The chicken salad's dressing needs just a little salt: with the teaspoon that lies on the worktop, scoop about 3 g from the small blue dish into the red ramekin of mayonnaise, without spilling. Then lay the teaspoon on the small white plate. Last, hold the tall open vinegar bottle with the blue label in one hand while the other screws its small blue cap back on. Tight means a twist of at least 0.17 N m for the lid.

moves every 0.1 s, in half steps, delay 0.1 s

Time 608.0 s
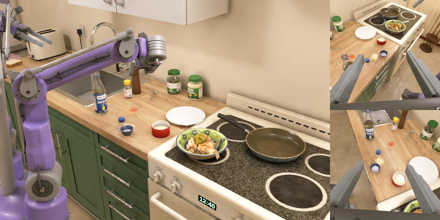C528 R470625564472561575593499536080e389607496 L365609616587546483489483402080e338610533

hold
R500492500 L500492500
R501476502e501480502 L501476502e501480502
R501460502502500499500e498460504 L501462502502500499500e506462501
R502456503e492446503 L502458503e509452498
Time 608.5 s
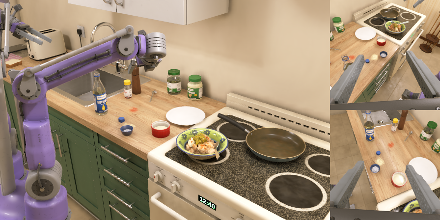C528 R469620564472560575593498536080e390606496 L365605616587546483489483402080e338609534

R505474504e492456503 L504472505e509460496
R500490500498500501500e494474502 L500488500498500501500e506478498
R496502495 L496502495
hold
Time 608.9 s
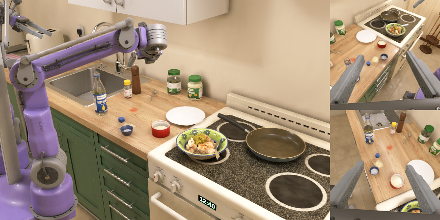C528 R470616565472560575593499536080e388597497 L366600617587546483490483402080e339600533

hold
hold
R524518522492504503460
R541538539486508505460
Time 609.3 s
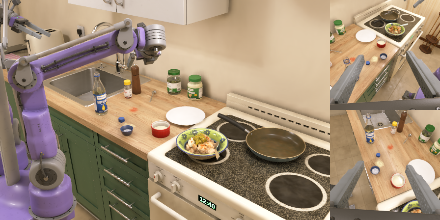C528 R470616565472561575594499535080e388597497 L365600616587546483490483402080e339601533

R552552554484510505460
R559558563484512505469
R561566576482514503500
R560570585481514501500
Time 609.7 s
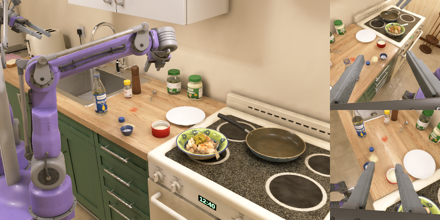C528 R482628577475568569596507528036e399598499 L365600616587546483490483402080e339601533

R555572591483514500500
R549572593486516501500
R541570596487516500500
R535570598489514496500
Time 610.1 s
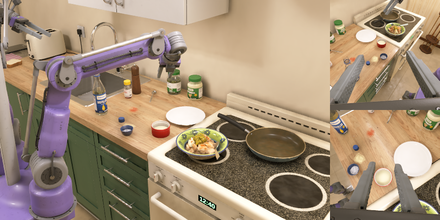C528 R493643597481576562598511516036e412601507 L365600616587546483490483402080e339601533

R529570603491514494500
R522568603492514496500
R513568605495514496500
R508566606496514495500
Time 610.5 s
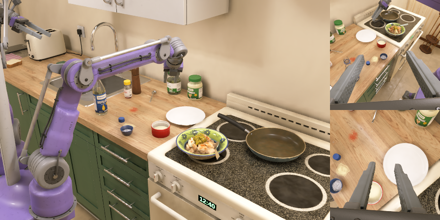C528 R499658619489581558599509506036e422607518 L365600616587546483490483402080e339601533

R500564607498514494500
R492564608500512493500
R484564609502512493500
R477562607504512495500
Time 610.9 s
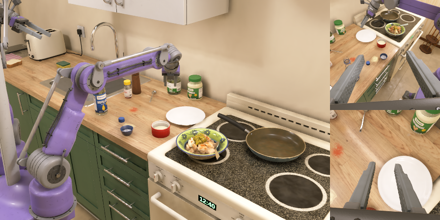C528 R498673642498582557600505496036e427615530 L365600616587546483490483402080e339601533

R468558605505510494500
R460558604505510494500
R452556603506510495500
R448554601509508496500
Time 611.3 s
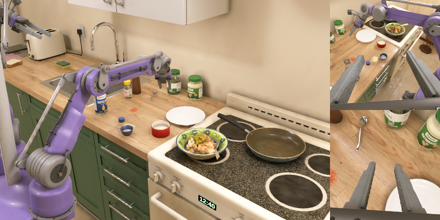C528 R491686665506580560599501489036e427623541 L365600616587546483490483402080e339601533

R443554594510506497500
R441552588510506497500
R444546579510506497500
R451542568509504498500
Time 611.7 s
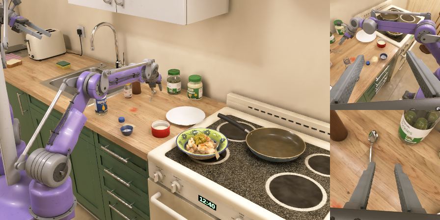C528 R478697685511575565599500484036e424632552 L365600616587546483490483402080e339601533

R466536555506502498500
R481532541
R491518522503500500500
R498506507
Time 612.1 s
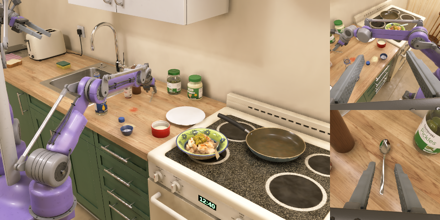C528 R472704695512573568598500482036e422640559 L365600616587546483490483402080e339601533

hold
hold
R502510506500500500480
R503522515
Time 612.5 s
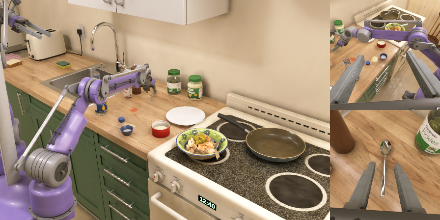C528 R472705696512572568598500482036e422641560 L365600616587546483490483402080e339601533

R504526519
R503524518
R501520514
R501518512
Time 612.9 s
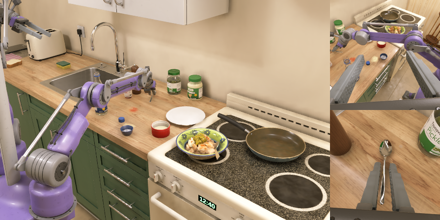C528 R473710699512572568598500482016e423647563 L365600616587546483490483402080e339601533

R500514507
R501510504
hold
hold
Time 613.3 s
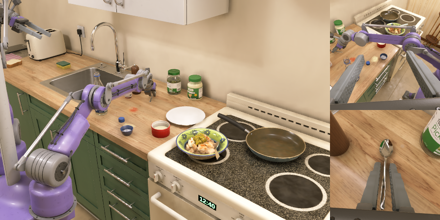C528 R473713701512572568598500482016e423650564 L365600616587546483490483402080e339601533

R500500500
hold
R500500500500500500497
R501500502
R500500503500500500497
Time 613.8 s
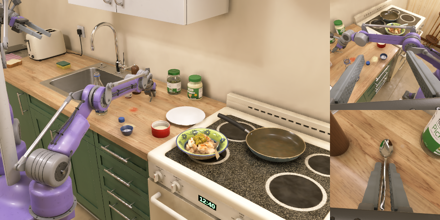C528 R473713701512572568598500482013e423651564 L365600616587546483490483402080e339601533

hold
R498502501500500500497
hold
hold
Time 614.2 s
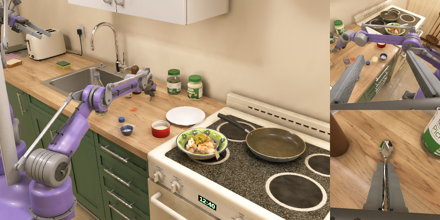C528 R473713701512572568598500482006e423651565 L365600616587546483490483402080e339601533

hold
hold
R495480479497496500497
R490462456493490500500
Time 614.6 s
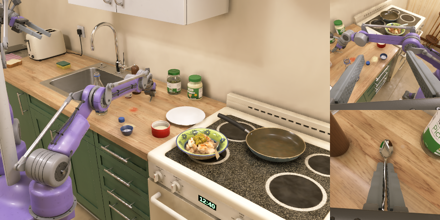C528 R472713701512572568598500483005e423651565 L365600616587546483490483402080e339601533

R485458429488484501500
R481468407484476502507
R478476389480470503500
R477480381478468501500
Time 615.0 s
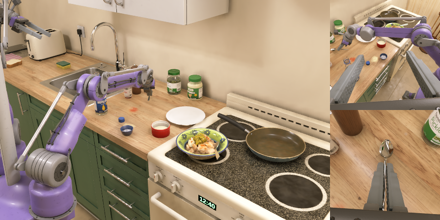C528 R469705684503578562600500496005e422636556 L365600616587546483489483402080e339601533

R476482376477466499500
R475484375476464498500
R475482375476464498500
R475482375475466496500
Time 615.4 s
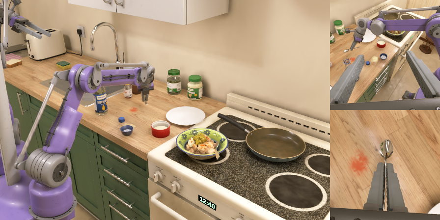C528 R463701658490587548598500521005e420621543 L365600616587546483489483402080e339601533

R476480373476466495500
R475478375478466494500
R476478376478466491500
R477476378477466489500
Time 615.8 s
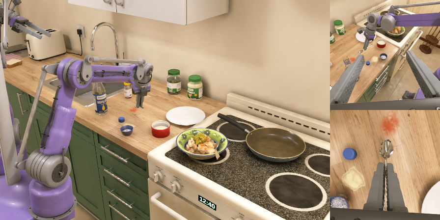C528 R458697631484594530590501544005e415610530 L365600616587546483489483402080e339601533

R478476379479466488500
R479476384482468489500
R480480395484472489500
R484484410486476491500
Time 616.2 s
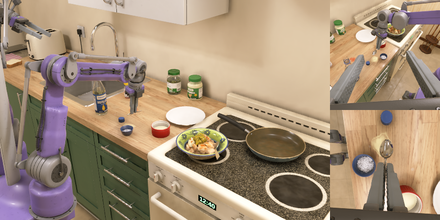C528 R453692606487598514577501564005e407602516 L365600616587546483489483402080e339601533

R488494430490480493500
R492504449492486493500
R495506474495492496500
R498502491
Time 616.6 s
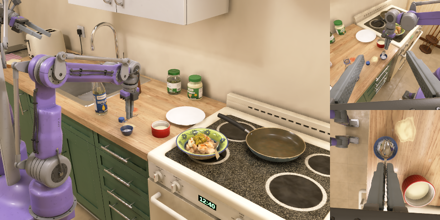C528 R451691593491599506568502573005e401599507 L365600616587546483489483402080e339601533

hold
hold
R509500498490500490500
R516500495479500478500
R514502495474500472500
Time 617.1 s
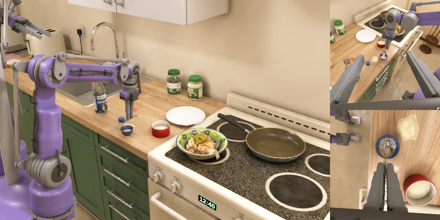C528 R451691592494600503567502574005e401599507 L365600616587546483490483402080e339601533

R506506495474500472500
R503510498473500473500
R500512500473500473500
R496516505475500473500
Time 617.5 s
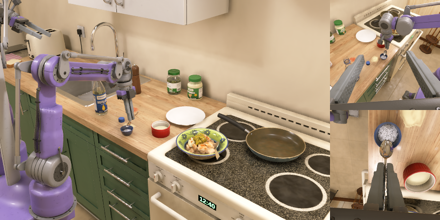C528 R453692591514598483568503573005e402600512 L365600616587546483490483402080e339601533

R493520508478500477500
R490524507484500485500
R492524506491500492500
R495518506499500498500
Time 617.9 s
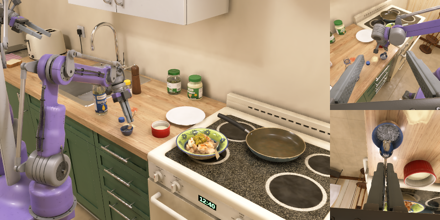C528 R452696592530590468568503573005e403603521 L365600616587546483490483402080e339601533

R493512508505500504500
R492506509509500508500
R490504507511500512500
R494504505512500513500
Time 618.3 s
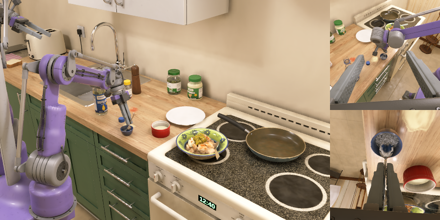C528 R450699594528591470568503573005e403604522 L365600616587546483490483402080e339601533

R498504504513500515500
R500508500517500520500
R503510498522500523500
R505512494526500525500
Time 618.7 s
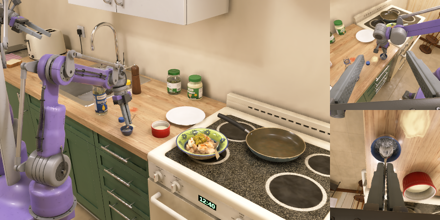C528 R450700595517596480568503573005e403602519 L365600616587546483489483402080e339601533

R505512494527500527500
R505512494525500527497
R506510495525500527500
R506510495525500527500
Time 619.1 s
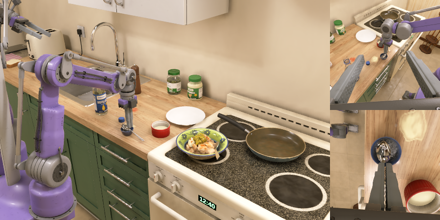C528 R451703593498600498567503574002e404601513 L365600616587546483489483402080e339601533

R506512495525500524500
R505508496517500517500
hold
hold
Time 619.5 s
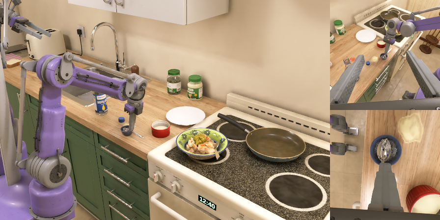C528 R452705592481597515567502574000e406601511 L365600616587546483490483402080e339601533

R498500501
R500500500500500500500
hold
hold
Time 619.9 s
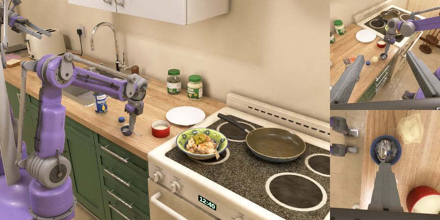C528 R452705592481597515567502574000e406601511 L365600616587546483490483402080e339601533

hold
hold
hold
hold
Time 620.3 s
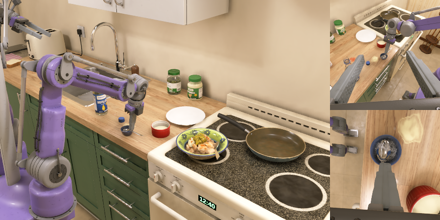C528 R452705592481597515567502574000e406601511 L365600616587546483490483402080e339601533

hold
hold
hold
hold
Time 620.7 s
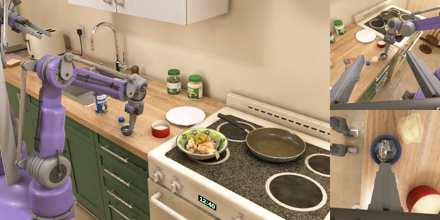C528 R452705592481597515567502574000e406601511 L365600616587546483490483402080e339601533

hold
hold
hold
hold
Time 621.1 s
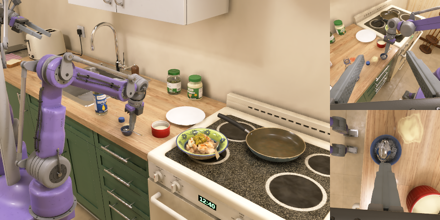C528 R452705592481597515567502574000e406601511 L365600616587546483490483402080e339601533

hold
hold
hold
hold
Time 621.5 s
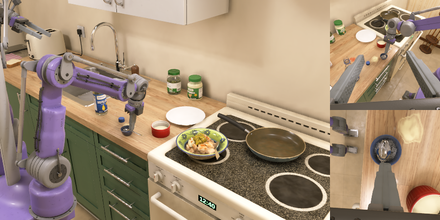C528 R452705592481597515567502574000e406601511 L365600616587546483490483402080e339601533

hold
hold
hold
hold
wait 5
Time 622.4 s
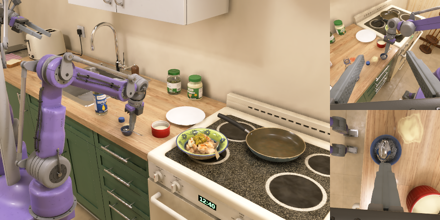C528 R452705592481597515567502574000e406601511 L365600616587546483490483402080e339601533

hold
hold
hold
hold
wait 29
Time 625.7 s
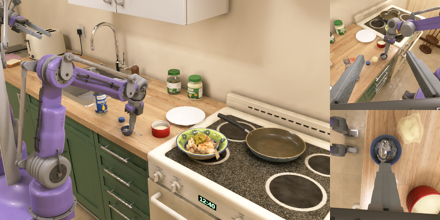C528 R452705592481597515567502574000e406601511 L365600616587546483490483402080e339601533

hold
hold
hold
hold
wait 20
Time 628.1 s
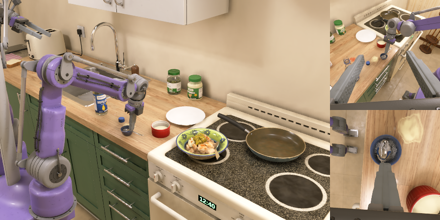C528 R452705592481597515567502574000e406601511 L365600616587546483490483402080e339601533

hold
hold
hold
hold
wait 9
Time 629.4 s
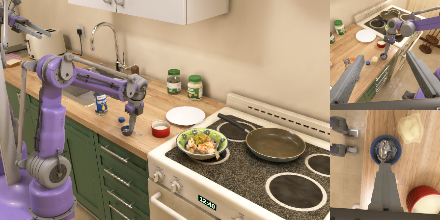C528 R452705592481597515567502574000e406601511 L365600616587546483490483402080e339601533

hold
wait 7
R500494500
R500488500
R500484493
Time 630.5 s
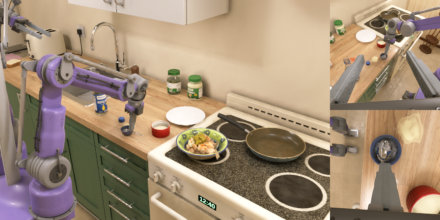C528 R452705592481597515567502574000e406601511 L365600616587546483490483402080e339601533

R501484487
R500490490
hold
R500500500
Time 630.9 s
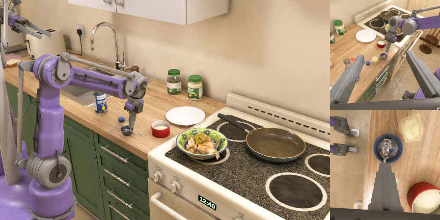C528 R452702591481597515567502574000e404600509 L365600616587546483489483402080e339601533

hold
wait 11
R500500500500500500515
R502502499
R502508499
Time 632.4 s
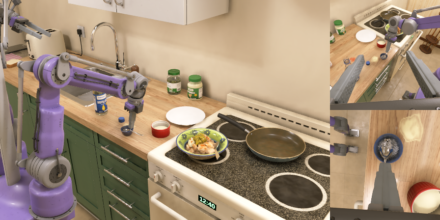C528 R452702591481597515567502574000e404600509 L365600616587546483490483402080e339601533

R502514496502502499500
R504518495
R504520495502502499500
R505518496503502500500
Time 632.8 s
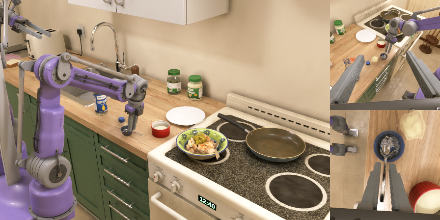C528 R453705590481597516568501574015e404600509 L365600616587546483490483402080e339601533

R503514498
hold
hold
hold
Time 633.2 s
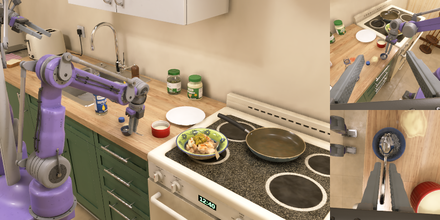C528 R453707589481597517568500573015e405600510 L365600616587546483490483402080e339601533

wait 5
R500500500500502500497
R500500500500502500496
hold
R500500500500500500497
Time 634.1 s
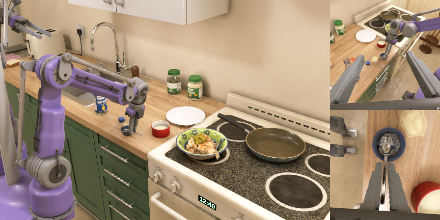C528 R453707589481597518569500572011e405600510 L365600616587546483490483402080e339601533

hold
R500500500500500500497
hold
hold
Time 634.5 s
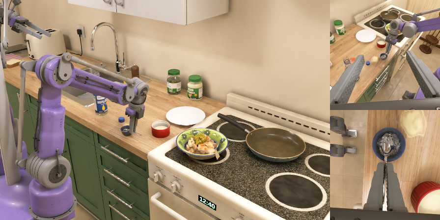C528 R453707589481597518569500572005e405600510 L365600616587546483490483402080e339601533

hold
hold
R503492500492498493507
R503484500485498486500
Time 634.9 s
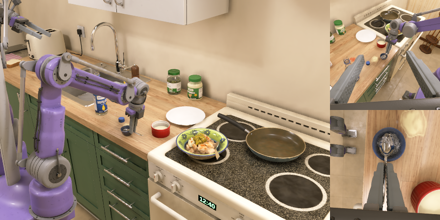C528 R453707589482597517569500572005e405600510 L365600616587546483490483402080e339601533

R503480500480498480500
R503482500478500477500
R503482500477500475500
R502484503475500473500
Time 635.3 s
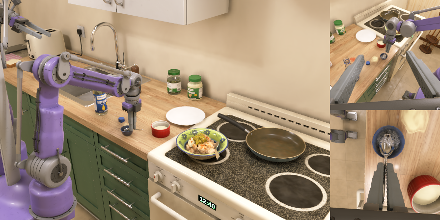C528 R454703589497600502568501573005e403600510 L365600616587546483490483402080e339601533

R500486503474500472500
R498486504474500472500
R497486502474500472500
R497488502473500473500
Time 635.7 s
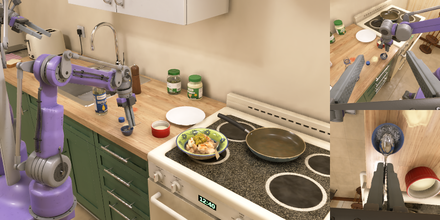C528 R454700590517597483568500573005e403601513 L365600616587546483490483402080e339601533

R497488502474500475500
R496486505475500473500
R496486505475500473500
R495486504477500475500
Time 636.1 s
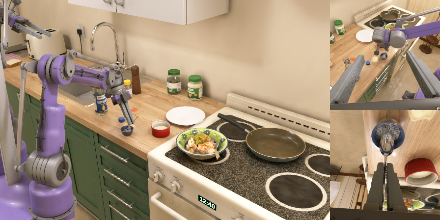C528 R453697591536587466568501573005e403603521 L365600616587546483490483402080e339601533

R497488502480500480500
R498492501484500485500
R502500499489500488500
R502506499492500493500
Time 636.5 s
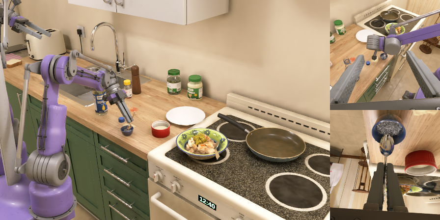C528 R452695591547576455569501573005e402606528 L365600616587546483490483402080e339601533

R498514501494500495500
R496520505
R495516506501500502500
R492510506506500505500
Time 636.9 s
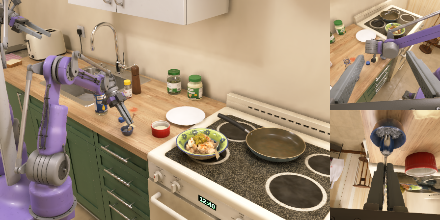C528 R452698592550572452569501573005e402608532 L365600616587546483490483402080e339601533

R492506506509500508500
R493504508510500510500
R495504506511500512500
R495506504513500515500
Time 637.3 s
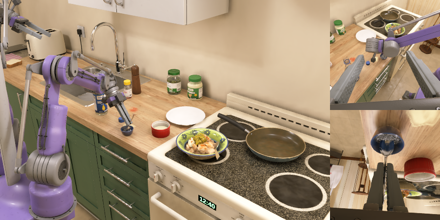C528 R450699593545578457569501573005e402607531 L365600616587546483490483402080e339601533

R500508500520500520500
R503510498523500525500
R505512494525500527500
R507514492525500527500
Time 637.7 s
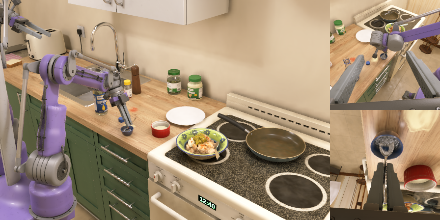C528 R451701593532590469568501573005e403604524 L365600616587546483489483402080e339601533

R507512492526500525500
R506512495526500525500
R506512495525500527500
R506512495523500525500
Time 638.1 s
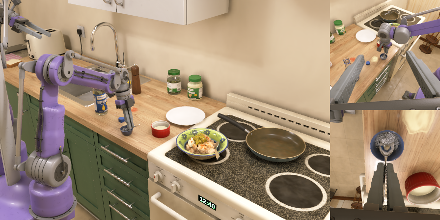C528 R452704592513598487568501573005e403602516 L365600616587546483489483402080e339601533

R505512496523500525500
R502510496522500523500
R502508496521500522500
R503506498521500522500
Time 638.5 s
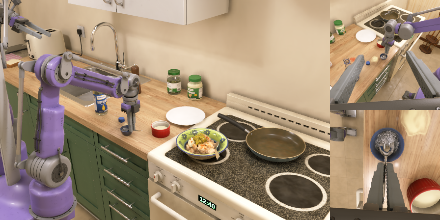C528 R453706591495600503568501573005e404601512 L365600616587546483489483402080e339601533

R503504498521500522500
R503502498521500522500
R502502499520500520500
R502502499520500520500
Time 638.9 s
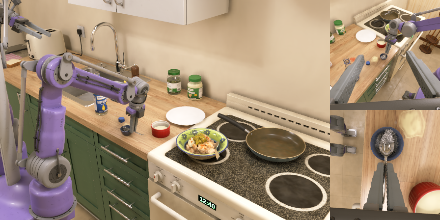C528 R454707590480596519568500573005e406601510 L365600616587546483490483402080e339601533

R503500498519500523500
R503496498519500523500
R502494499520500520500
R500492500519500519500
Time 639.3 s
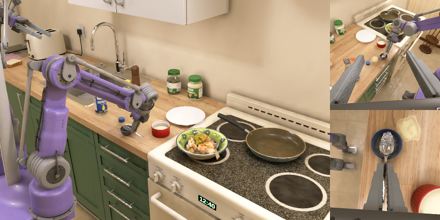C528 R454707590465588533568500573005e409602511 L365600616587546483490483402080e339601533

R500484497512500513500
R500480497505500506500
R500486500
hold
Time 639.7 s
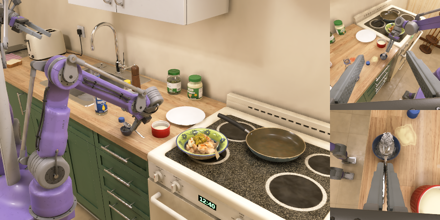C528 R454703589458582539568500573005e411602511 L365600616587546483490483402080e339601533

hold
R500500500
R500498500
R504488499
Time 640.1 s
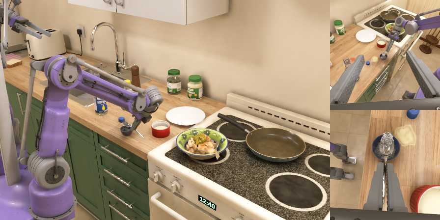C528 R454703590458582539568500573005e411602511 L365600616587546483490483402080e339601533

R512478499500502500500
R520472497500506500500
R530470497500510500500
R540470498499512498500
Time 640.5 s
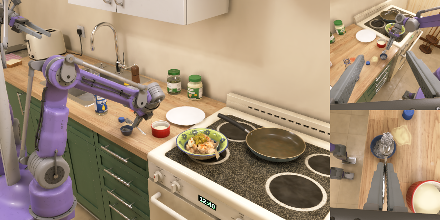C528 R457698589460582540570500571005e410601510 L365600616587546483490483402080e339601533

R548472497499514498500
R556474496499516498500
R565478494499518498500
R569486496498520497500
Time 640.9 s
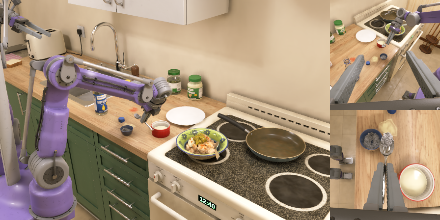C528 R468692588465583543578500563005e411601509 L365600616587546483489483402080e339601533

R569496496498520497500
R562504496496518498500
R555510497497516500500
R545516497499512498500
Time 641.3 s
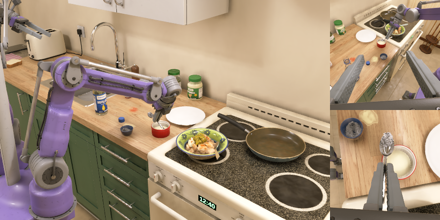C528 R482692588472585546586500552005e416603510 L365600616587546483490483402080e339601533

R535520497499510498500
R523522498499508498500
R516520498
R507512500
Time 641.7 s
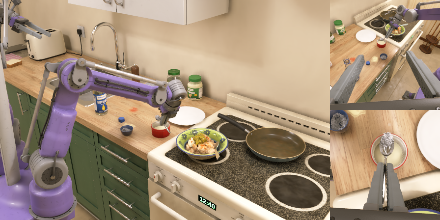C528 R489696587476585547589500546005e420605512 L365600616587546483490483402080e339601533

hold
R500500500
hold
R500502500497500500500
R501502502485502493500
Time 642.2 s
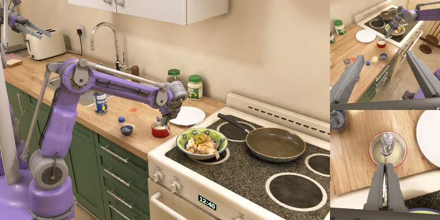C528 R490697587476585547589500546005e421606512 L365600616587546483490483402080e339601533

R502504503473502487500
R502504506469500485500
R504504505468500484500
R502506503468500484500
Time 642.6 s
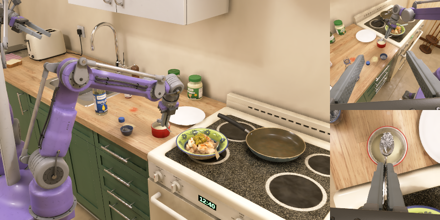C528 R490698588484594530589501545005e420605514 L365600616587546483490483402080e339601533

R501510502468500484500
R498510501468500484500
R498508501468500484500
R500502503469500485500
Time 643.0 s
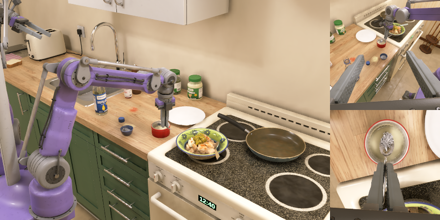C528 R490700588496600507589501545005e419606518 L365600616587546483490483402080e339601533

R500498503472500486500
R500494503475500486500
R498492501477500489500
R497492502478500491500
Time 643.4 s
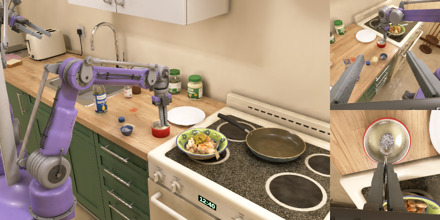C528 R490699589506599487589500545005e419608523 L365600616587546483490483402080e339601533

R498492504480500490500
R500492503480500490500
R500494503481500491500
R498494501482500493500
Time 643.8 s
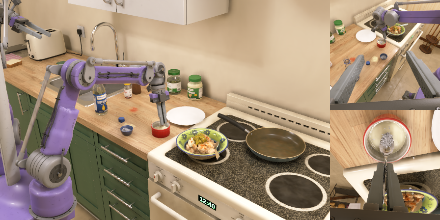C528 R490698589513595472589501545005e419611528 L365600616587546483490483402080e339601533

R498492501484500492500
R500492503484500492500
R498494504483500490500
R498494504481500491500
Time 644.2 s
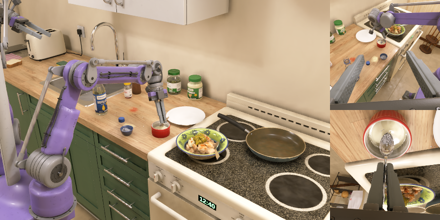C528 R490696590518590461590501544005e420613532 L365600616587546483490483402080e339601533

R498494504482500493500
R498494504482500493500
R498494504483500490500
R496494505482500489500
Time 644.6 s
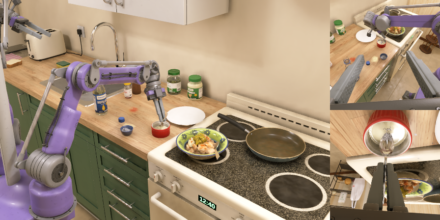C528 R489695591524583449590502544005e420616537 L365600616587546483490483402080e339601533

R496494505481500491500
R498496504
R500498503496500498500
hold
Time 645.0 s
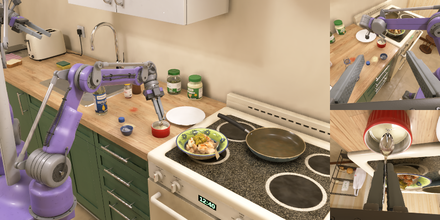C528 R489694592528576441590501544005e420620542 L365600617587546483490483402080e339601533

hold
hold
hold
hold
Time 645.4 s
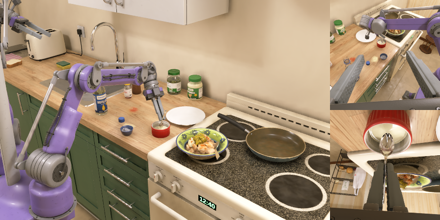C528 R489694592528576441590501544005e420620542 L365600616587546483490483402080e339601533

hold
hold
hold
hold
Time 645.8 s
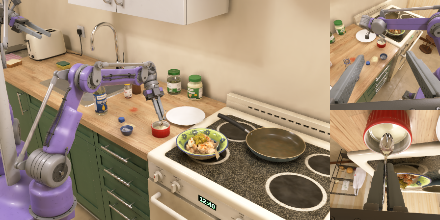C528 R489694591528576441590501544005e420620542 L365600616587546483490483402080e339601533

hold
hold
hold
hold
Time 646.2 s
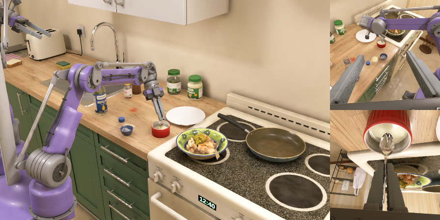C528 R489694591528576441590501544005e420620542 L365600616587546483490483402080e339601533

hold
hold
hold
hold
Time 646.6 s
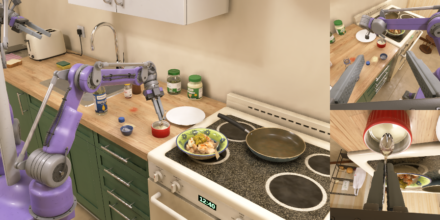C528 R489694592528576441590501544005e420620542 L365600616587546483490483402080e339601533

hold
hold
hold
hold
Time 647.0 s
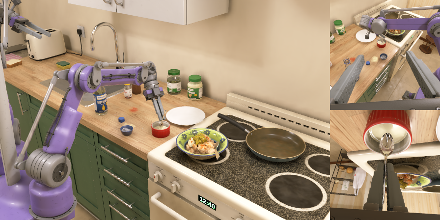C528 R489694592528576441590501544005e420620542 L365600616587546483490483402080e339601533

hold
hold
hold
hold
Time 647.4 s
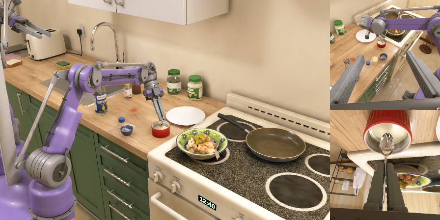C528 R489694592528576441590501544005e420620542 L365600616587546483490483402080e339601533

hold
hold
hold
hold
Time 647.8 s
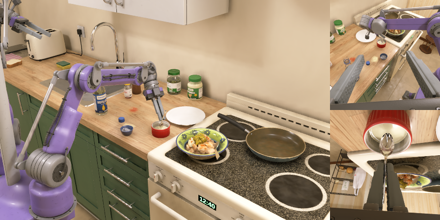C528 R489694592528576441590501544005e420620542 L365600616587546483490483402080e339601533

hold
hold
hold
hold
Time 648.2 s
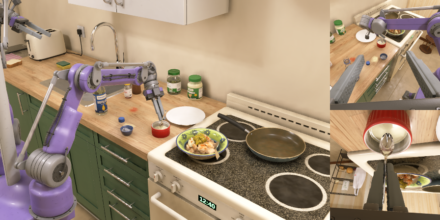C528 R489694592528576441590501544005e420620542 L365600616587546483490483402080e339601533

hold
hold
hold
hold
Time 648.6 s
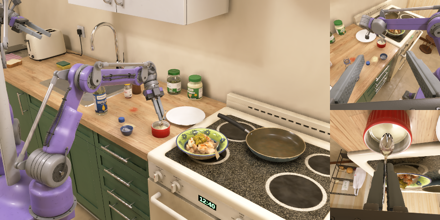C528 R489694592528576441590501544005e420620542 L365600616587546483490483402080e339601533

hold
R502488496508500504500
R504472492516498508500
R504458489524498512500
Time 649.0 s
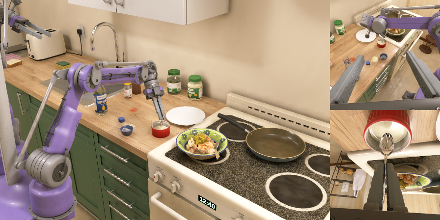C528 R489692591527578444590501544005e420619541 L365600617587546483490483402080e339601533

R507454492531500515500
R519462519535506517500
R530476547535512517500
R540496568539516516500
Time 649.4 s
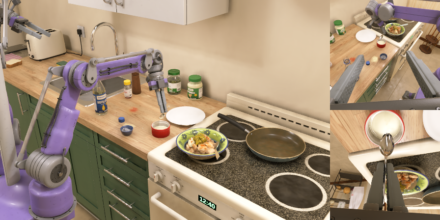C528 R492683593516591463590501543005e420613533 L365600616587545483489483402080e339601533

R546516576545516517500
R547528577546516516500
R549534576546518516500
R546540576547518513500
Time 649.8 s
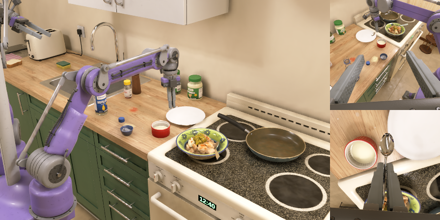C528 R501687609502600492595501531005e429620536 L365600616587546483490483402080e339601533

R545546574546518511500
R541550569544516510500
R539552563540514508500
R532552553534512505500
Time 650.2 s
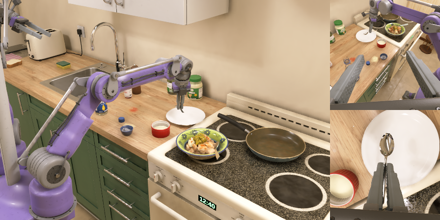C528 R510696624494597525598501519005e437627538 L365600616587546483490483402080e339601533

R526552545528510504500
R519548536521508502500
R513542525514504502500
R506532515508502501500
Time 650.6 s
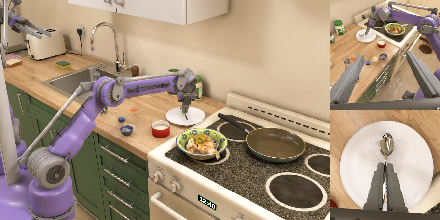C528 R516707633494590542599500513005e442633539 L365600616587546483490483402080e339601533

R502526509
R498514504
hold
hold
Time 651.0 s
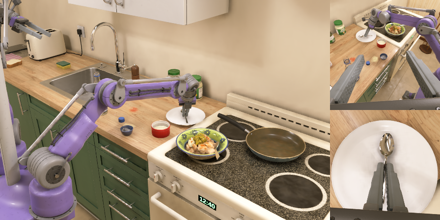C528 R516711634494589545599501512005e443635540 L365600616587546483490483402080e339601533

R500500500500500500512
hold
hold
hold
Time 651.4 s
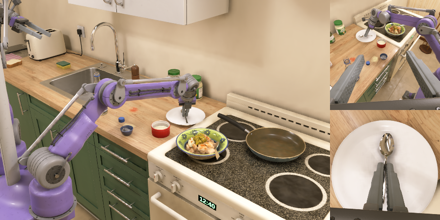C528 R516711634494589545599501512012e443635540 L365600616587546483490483402080e339601533

R500498500
R500492497
R501484494
R502474489
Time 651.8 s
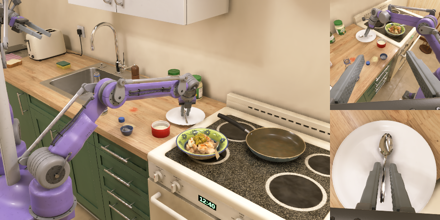C528 R516710634494589545599501512017e443635539 L365600616587546483490483402080e339601533

R502470489
R501480492
hold
hold
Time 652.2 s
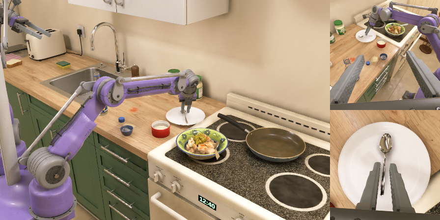C528 R516705632494589545599501512017e442632538 L365600616587546483489483402080e339601533

hold
R483474487492492493540 L509530508496504511472
R467448472485484486540 L516562515488510521500
R452436458475474479540 L525584514487516529500
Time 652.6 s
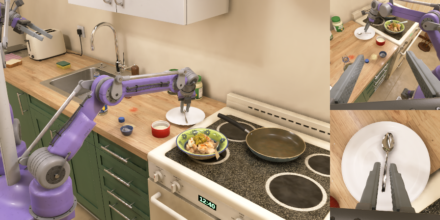C528 R514702630495591541599498516018e441631537 L367604617584550480488480403073e338600534

R445440446467464472540 L536596508487518537500
R445442436461456467540 L550606500491518542500
R448444426458454466527 L560608493496518542500
R452446421457456465500 L566606491502518540500
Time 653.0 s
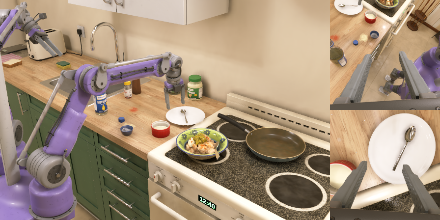C528 R503689618508598518588485545075e429618533 L375625619565568465483468407052e331599538

R457446418455456466500 L568602492507516540500
R463446416453458467500 L571600495512516536500
R467446415453458467500 L575598497514516532500
R469444414455460466500 L577596500516516528500
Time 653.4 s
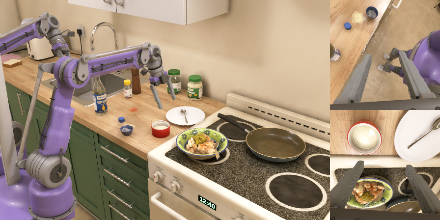C528 R494677601531595492565485575080e415607524 L390647617538584462480468408052e325598544

R470442413453462467500 L578594505517516527500
R473440413453464467500 L579592509521516525500
R477440418455466469500 L582592514523516521500
R478442427460472470500 L582590517525516517500
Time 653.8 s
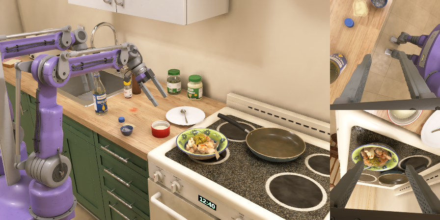C528 R488665582557578475538501592080e402600510 L407668618516594471474476407052e329597556

R481446437464478472500 L581590519525516514500
R484452452471482477500 L581588525526516511500
R488462464478488484500 L575586531524516509500
R493480480488494491500 L564578533522514506500
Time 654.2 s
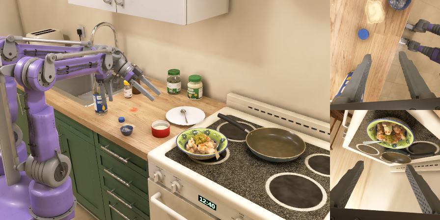C528 R484654570575559470525518595080e395597497 L425687623504599487464489407052e341600567

L551570529518510504500
L533560525514508502500
L521548519508506501500
R500500500 L510526510
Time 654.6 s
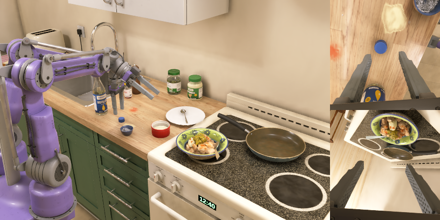C528 R483652568577556469523520595080e393597494 L434702629500600499457499410052e353604574

L502508503
hold
hold
L502516499500500500496
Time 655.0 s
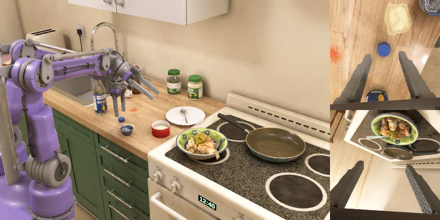C528 R483652568577556469524520595080e393597494 L435704629500600500457500410052e355605575

L503534500
L504538502
L504534502502500499500
L503526500
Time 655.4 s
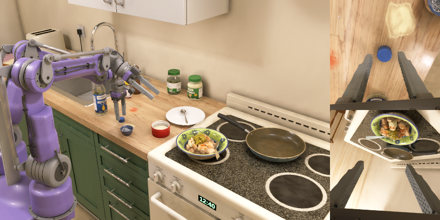C528 R483652568577556469524520595080e393597494 L436710630500600500457500410048e357607577

L502520499
L499510498
hold
hold
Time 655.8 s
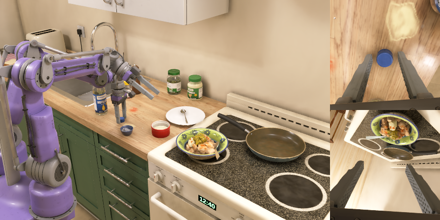C528 R483652568577556469524520595080e393597494 L436714629500600501457501410048e359608578

L500500500
L500500500499500498495
hold
hold
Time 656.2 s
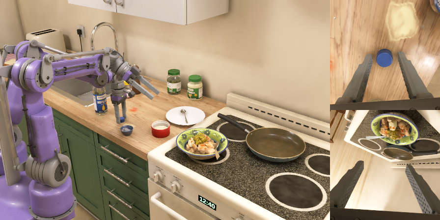C528 R483652568577556469524520595080e393597494 L436714629501600500457500410045e359608578

L500500500501500502495
hold
L500500500500500500495
hold
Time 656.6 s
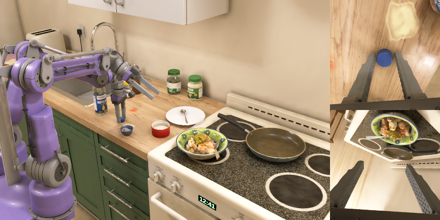C528 R483652568577556469524520595080e393597494 L436714629500600501457501410034e359608578

L500500500500500500495
hold
L500500500500500500495
hold
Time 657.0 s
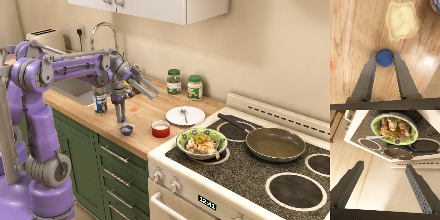C528 R483652568577556469524520595080e393597494 L436714629500600501457501410031e359608578

hold
L498472501500498500500
L496440501500494500500
L488418501500488500500
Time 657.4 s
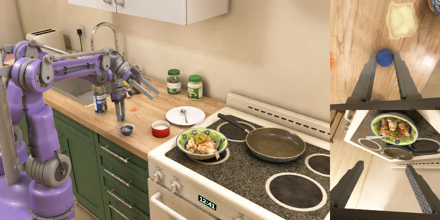C528 R483652568577556469524520595080e393597494 L436710630500600500458501409031e358607577

L484406502500480500500
L476394505500468500500
R498502504 L470388507500460500500
R482510526500492500500 L463388510500450500500
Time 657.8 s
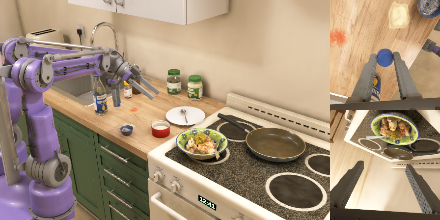C528 R483652568577556469524520595080e393597494 L431689630500600500475500403031e350603572

R461518548503486500500 L455392513498442501500
R435524560503480500500 L446396518498436501500
R415530560504478499500 L439402525500434500500
R398530558506478501500 L432414533500434500500
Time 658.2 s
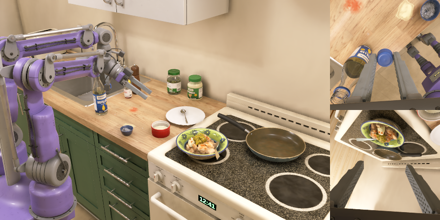C528 R473656578580556479513519597080e394597495 L421666633500600499518499402031e342600568

R389530555504478502500 L426430537500438500500
R386530554504478502500 L429454542501452502500
R385530553506478501500 L435476543501466502500
R384530551507478502500 L447492539500480500500
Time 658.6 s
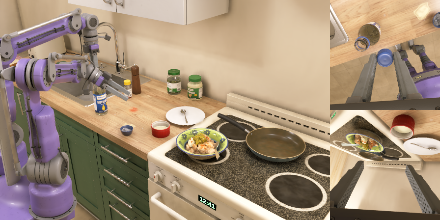C528 R449663590582557494497515599080e395597495 L406653642500600500555500417031e337599565

R381530551505478504500 L459500532500490500500
R382530552504476502500 L477504519
R386530557504476502500
R386530562505476504500 L500500500
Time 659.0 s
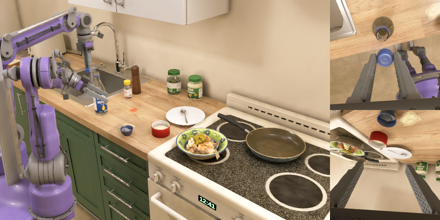C528 R424669601581558510480512597080e395598499 L399652647500600500561499421031e336599565

R387532566505474504500
R393534574507470502500
R403536584507468502500
R425538600508468504500
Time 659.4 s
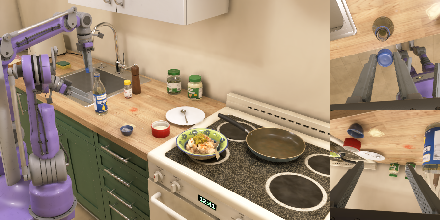C528 R401676616576558529460507592080e390599510 L399652647500600500561500421031e336599565

R452538610506466505500
R490536604506470505500
R519530590505478504500
R534526567504486502500
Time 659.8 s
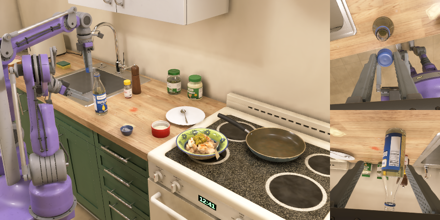C528 R393684638567558547441502581080e385603522 L399652647500600500561500421031e336599565

R536522545503490500500
R523512525
hold
hold
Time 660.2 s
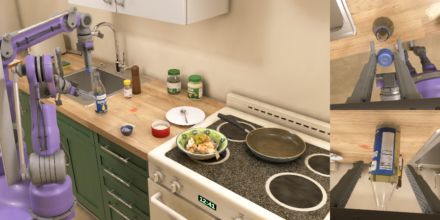C528 R399687646564557552437500578080e386605528 L399652647500600500561500421031e336599565

hold
R513512511
R527524523
R535530531
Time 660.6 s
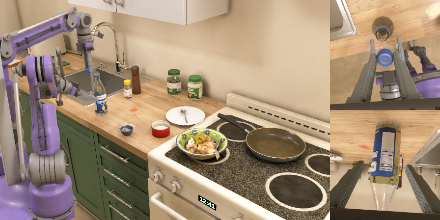C528 R400689647564557552437500577080e386605529 L399652647500600500561500421031e336599565

R537532533
R534530529
R531526525
R523518518
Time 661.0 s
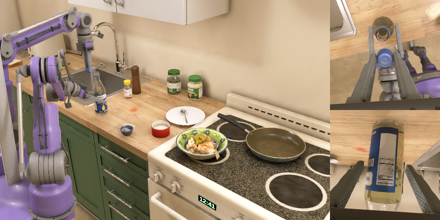C528 R408695654564557552437500578080e387609536 L399652647500600500561500421031e336599565

R515512514
R508506507
hold
hold
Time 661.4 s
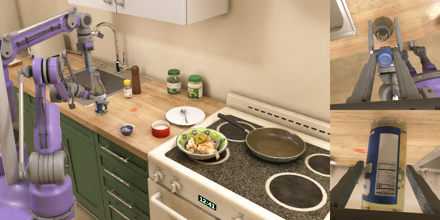C528 R411698656564557552437500578080e388611539 L399652647500600500561500421031e336599565

R500500500501500502460
R500500500501500502460
R500500500500500500460
R500500500500500500460
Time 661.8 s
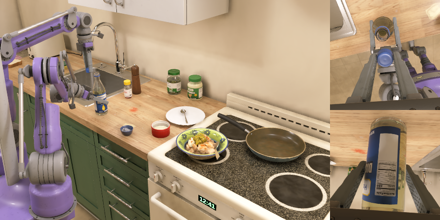C528 R411698656563557552437500578065e388611539 L399652647500600500561500421031e336599565

R500500500500500500490
R500500500500500500490
R500500500500500500490
hold
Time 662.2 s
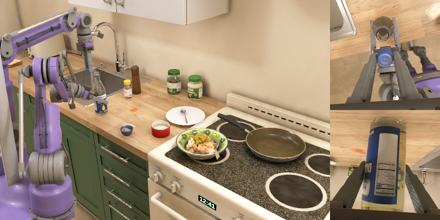C528 R411698656563557552437500578065e388611539 L399652647500600500561500421031e336599565

hold
hold
hold
L513502511
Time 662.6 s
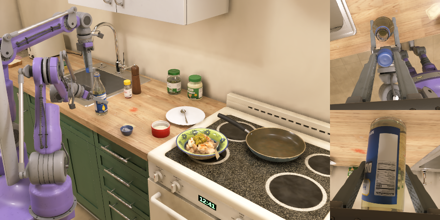C528 R411698656563557552437500578065e388611539 L399652647500600500561500421031e336599565

L525504521
L533506525
L532508523
L522510516
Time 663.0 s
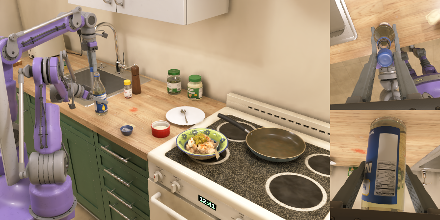C528 R411698656563557552437500578065e388611539 L404653651500600500561500421031e340600570

L510510510
L504512505
L501514502
L500516500
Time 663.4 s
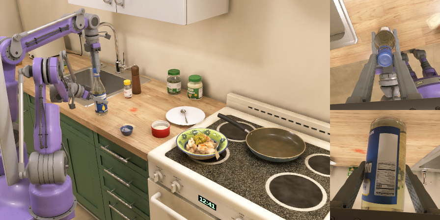C528 R411698656563557552437500578065e388611539 L407656653500600500561500421031e342601573

L500516500
L500512500
L500508500
hold
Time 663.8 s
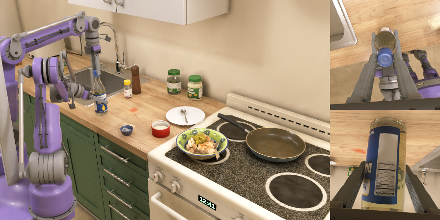C528 R411698656563557552437500578065e388611539 L407658653500600500561500421031e342601572

hold
L500504500498524501500
L500504500500550500500
L500504500500578500500
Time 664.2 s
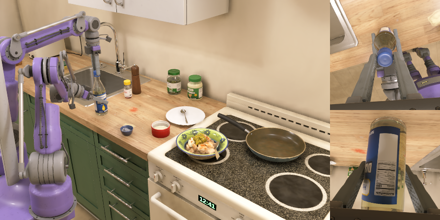C528 R411698656563557552437500578065e388611539 L407658653500600500551500414031e342601572

L500506500498598501500
L500506500498610501500
L500506500498612501500
L500506500498612501500
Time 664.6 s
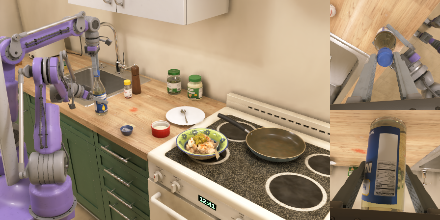C528 R411698656563557552437500578065e388611539 L407658653500600500483500402031e342601572

L500506500498614501500
L500506500498614501500
L500506500498612501500
L501506502498612501500
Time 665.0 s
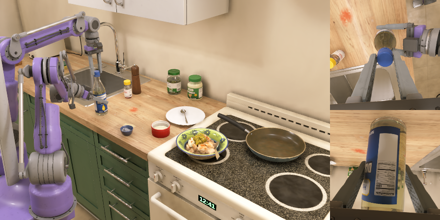C528 R411698656563557552437500578065e388611539 L407659653500600500416500446031e342601572

L501506502498614501500
L500506500498614501500
L500506500500612500500
L500506503500612500500
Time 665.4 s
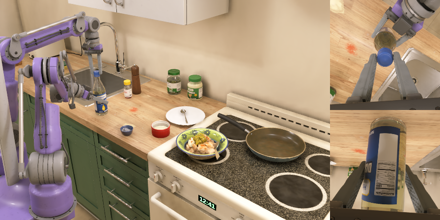C528 R411698656563558552437500578065e388611539 L407659653500600500403500524031e342601572

L501506502501612502500
L501506502501614502500
L501506502500614500500
L500506503500612500500
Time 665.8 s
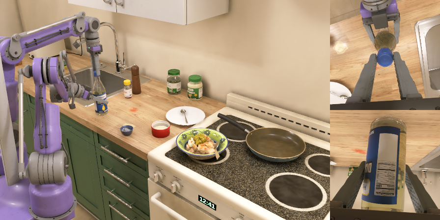C528 R411698656563558552437499578065e388611539 L407659653500600500452500588031e342601572

L501506502500612500500
L501506502500614500500
L503506500500614500500
L501506502500612500500
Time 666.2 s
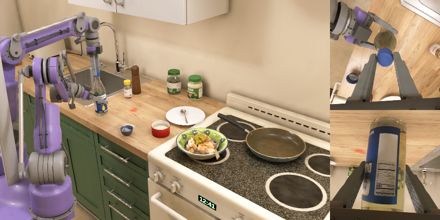C528 R411698656563557552437500578065e388611539 L406659653500600499531501595031e342601572

L503506500502608499500
L501506502502590499500
L503506500500568500500
L503506500500540500500
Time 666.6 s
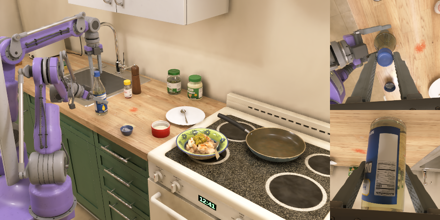C528 R411698656564557551438500578065e388611539 L406659653500600500584500554032e342601572

R498500501500498500500
hold
hold
R498500501500498500515 L500504503500502500521
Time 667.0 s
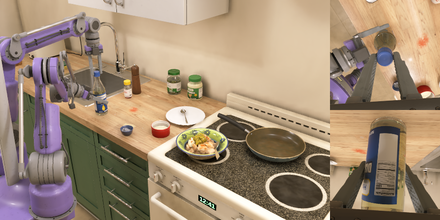C528 R411698656564557551438500578065e387611539 L407659653499600500590501544031e342601572

hold
hold
R502500499
L502494499
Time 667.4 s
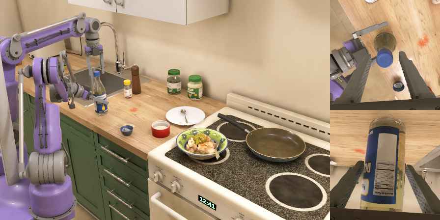C528 R410698657564557551437500578080e387611539 L407660653499600500590501543052e342601572

L502484499
R490492493 L496470495
R472476479 L488460487
R461464467 L476460471
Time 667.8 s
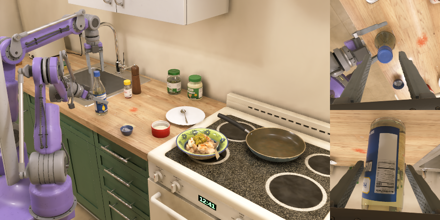C528 R409696655564557551437500578080e387611538 L406655653499600500590501543052e342601572

R459464465 L462468451
R459464465 L450478440
R455460466 L445486432
R455462466 L447494435
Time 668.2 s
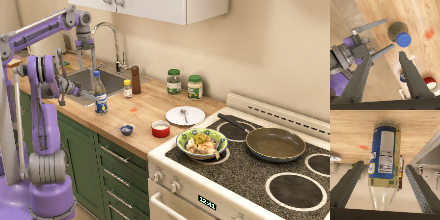C528 R400688648564557552437500578080e386606531 L398649642500600500590500543052e335598564

R462466468 L454498444
R473476477 L470500463
R488488491 L488500484
hold
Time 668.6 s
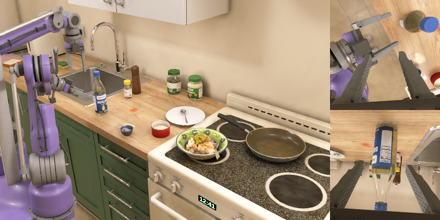C528 R393682642564557552437500578080e386603524 L389648632500600501590500543052e325597552

hold
hold
L499500498
hold
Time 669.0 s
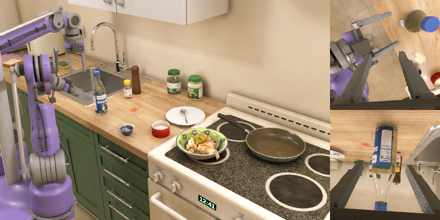C528 R393682642564557551437500578080e386603524 L389648632499600500590500543052e325597551

R500500500
hold
hold
hold
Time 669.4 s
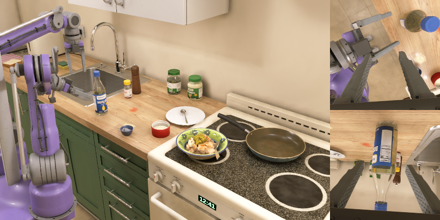C528 R393682642564557551437500578080e386603524 L389648632499600500590501543052e325597551

hold
hold
hold
hold
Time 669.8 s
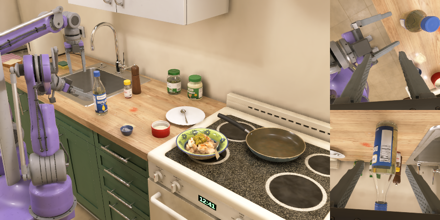C528 R393682642564557551437500578080e386603524 L389648632499600500590501543052e325597551

done
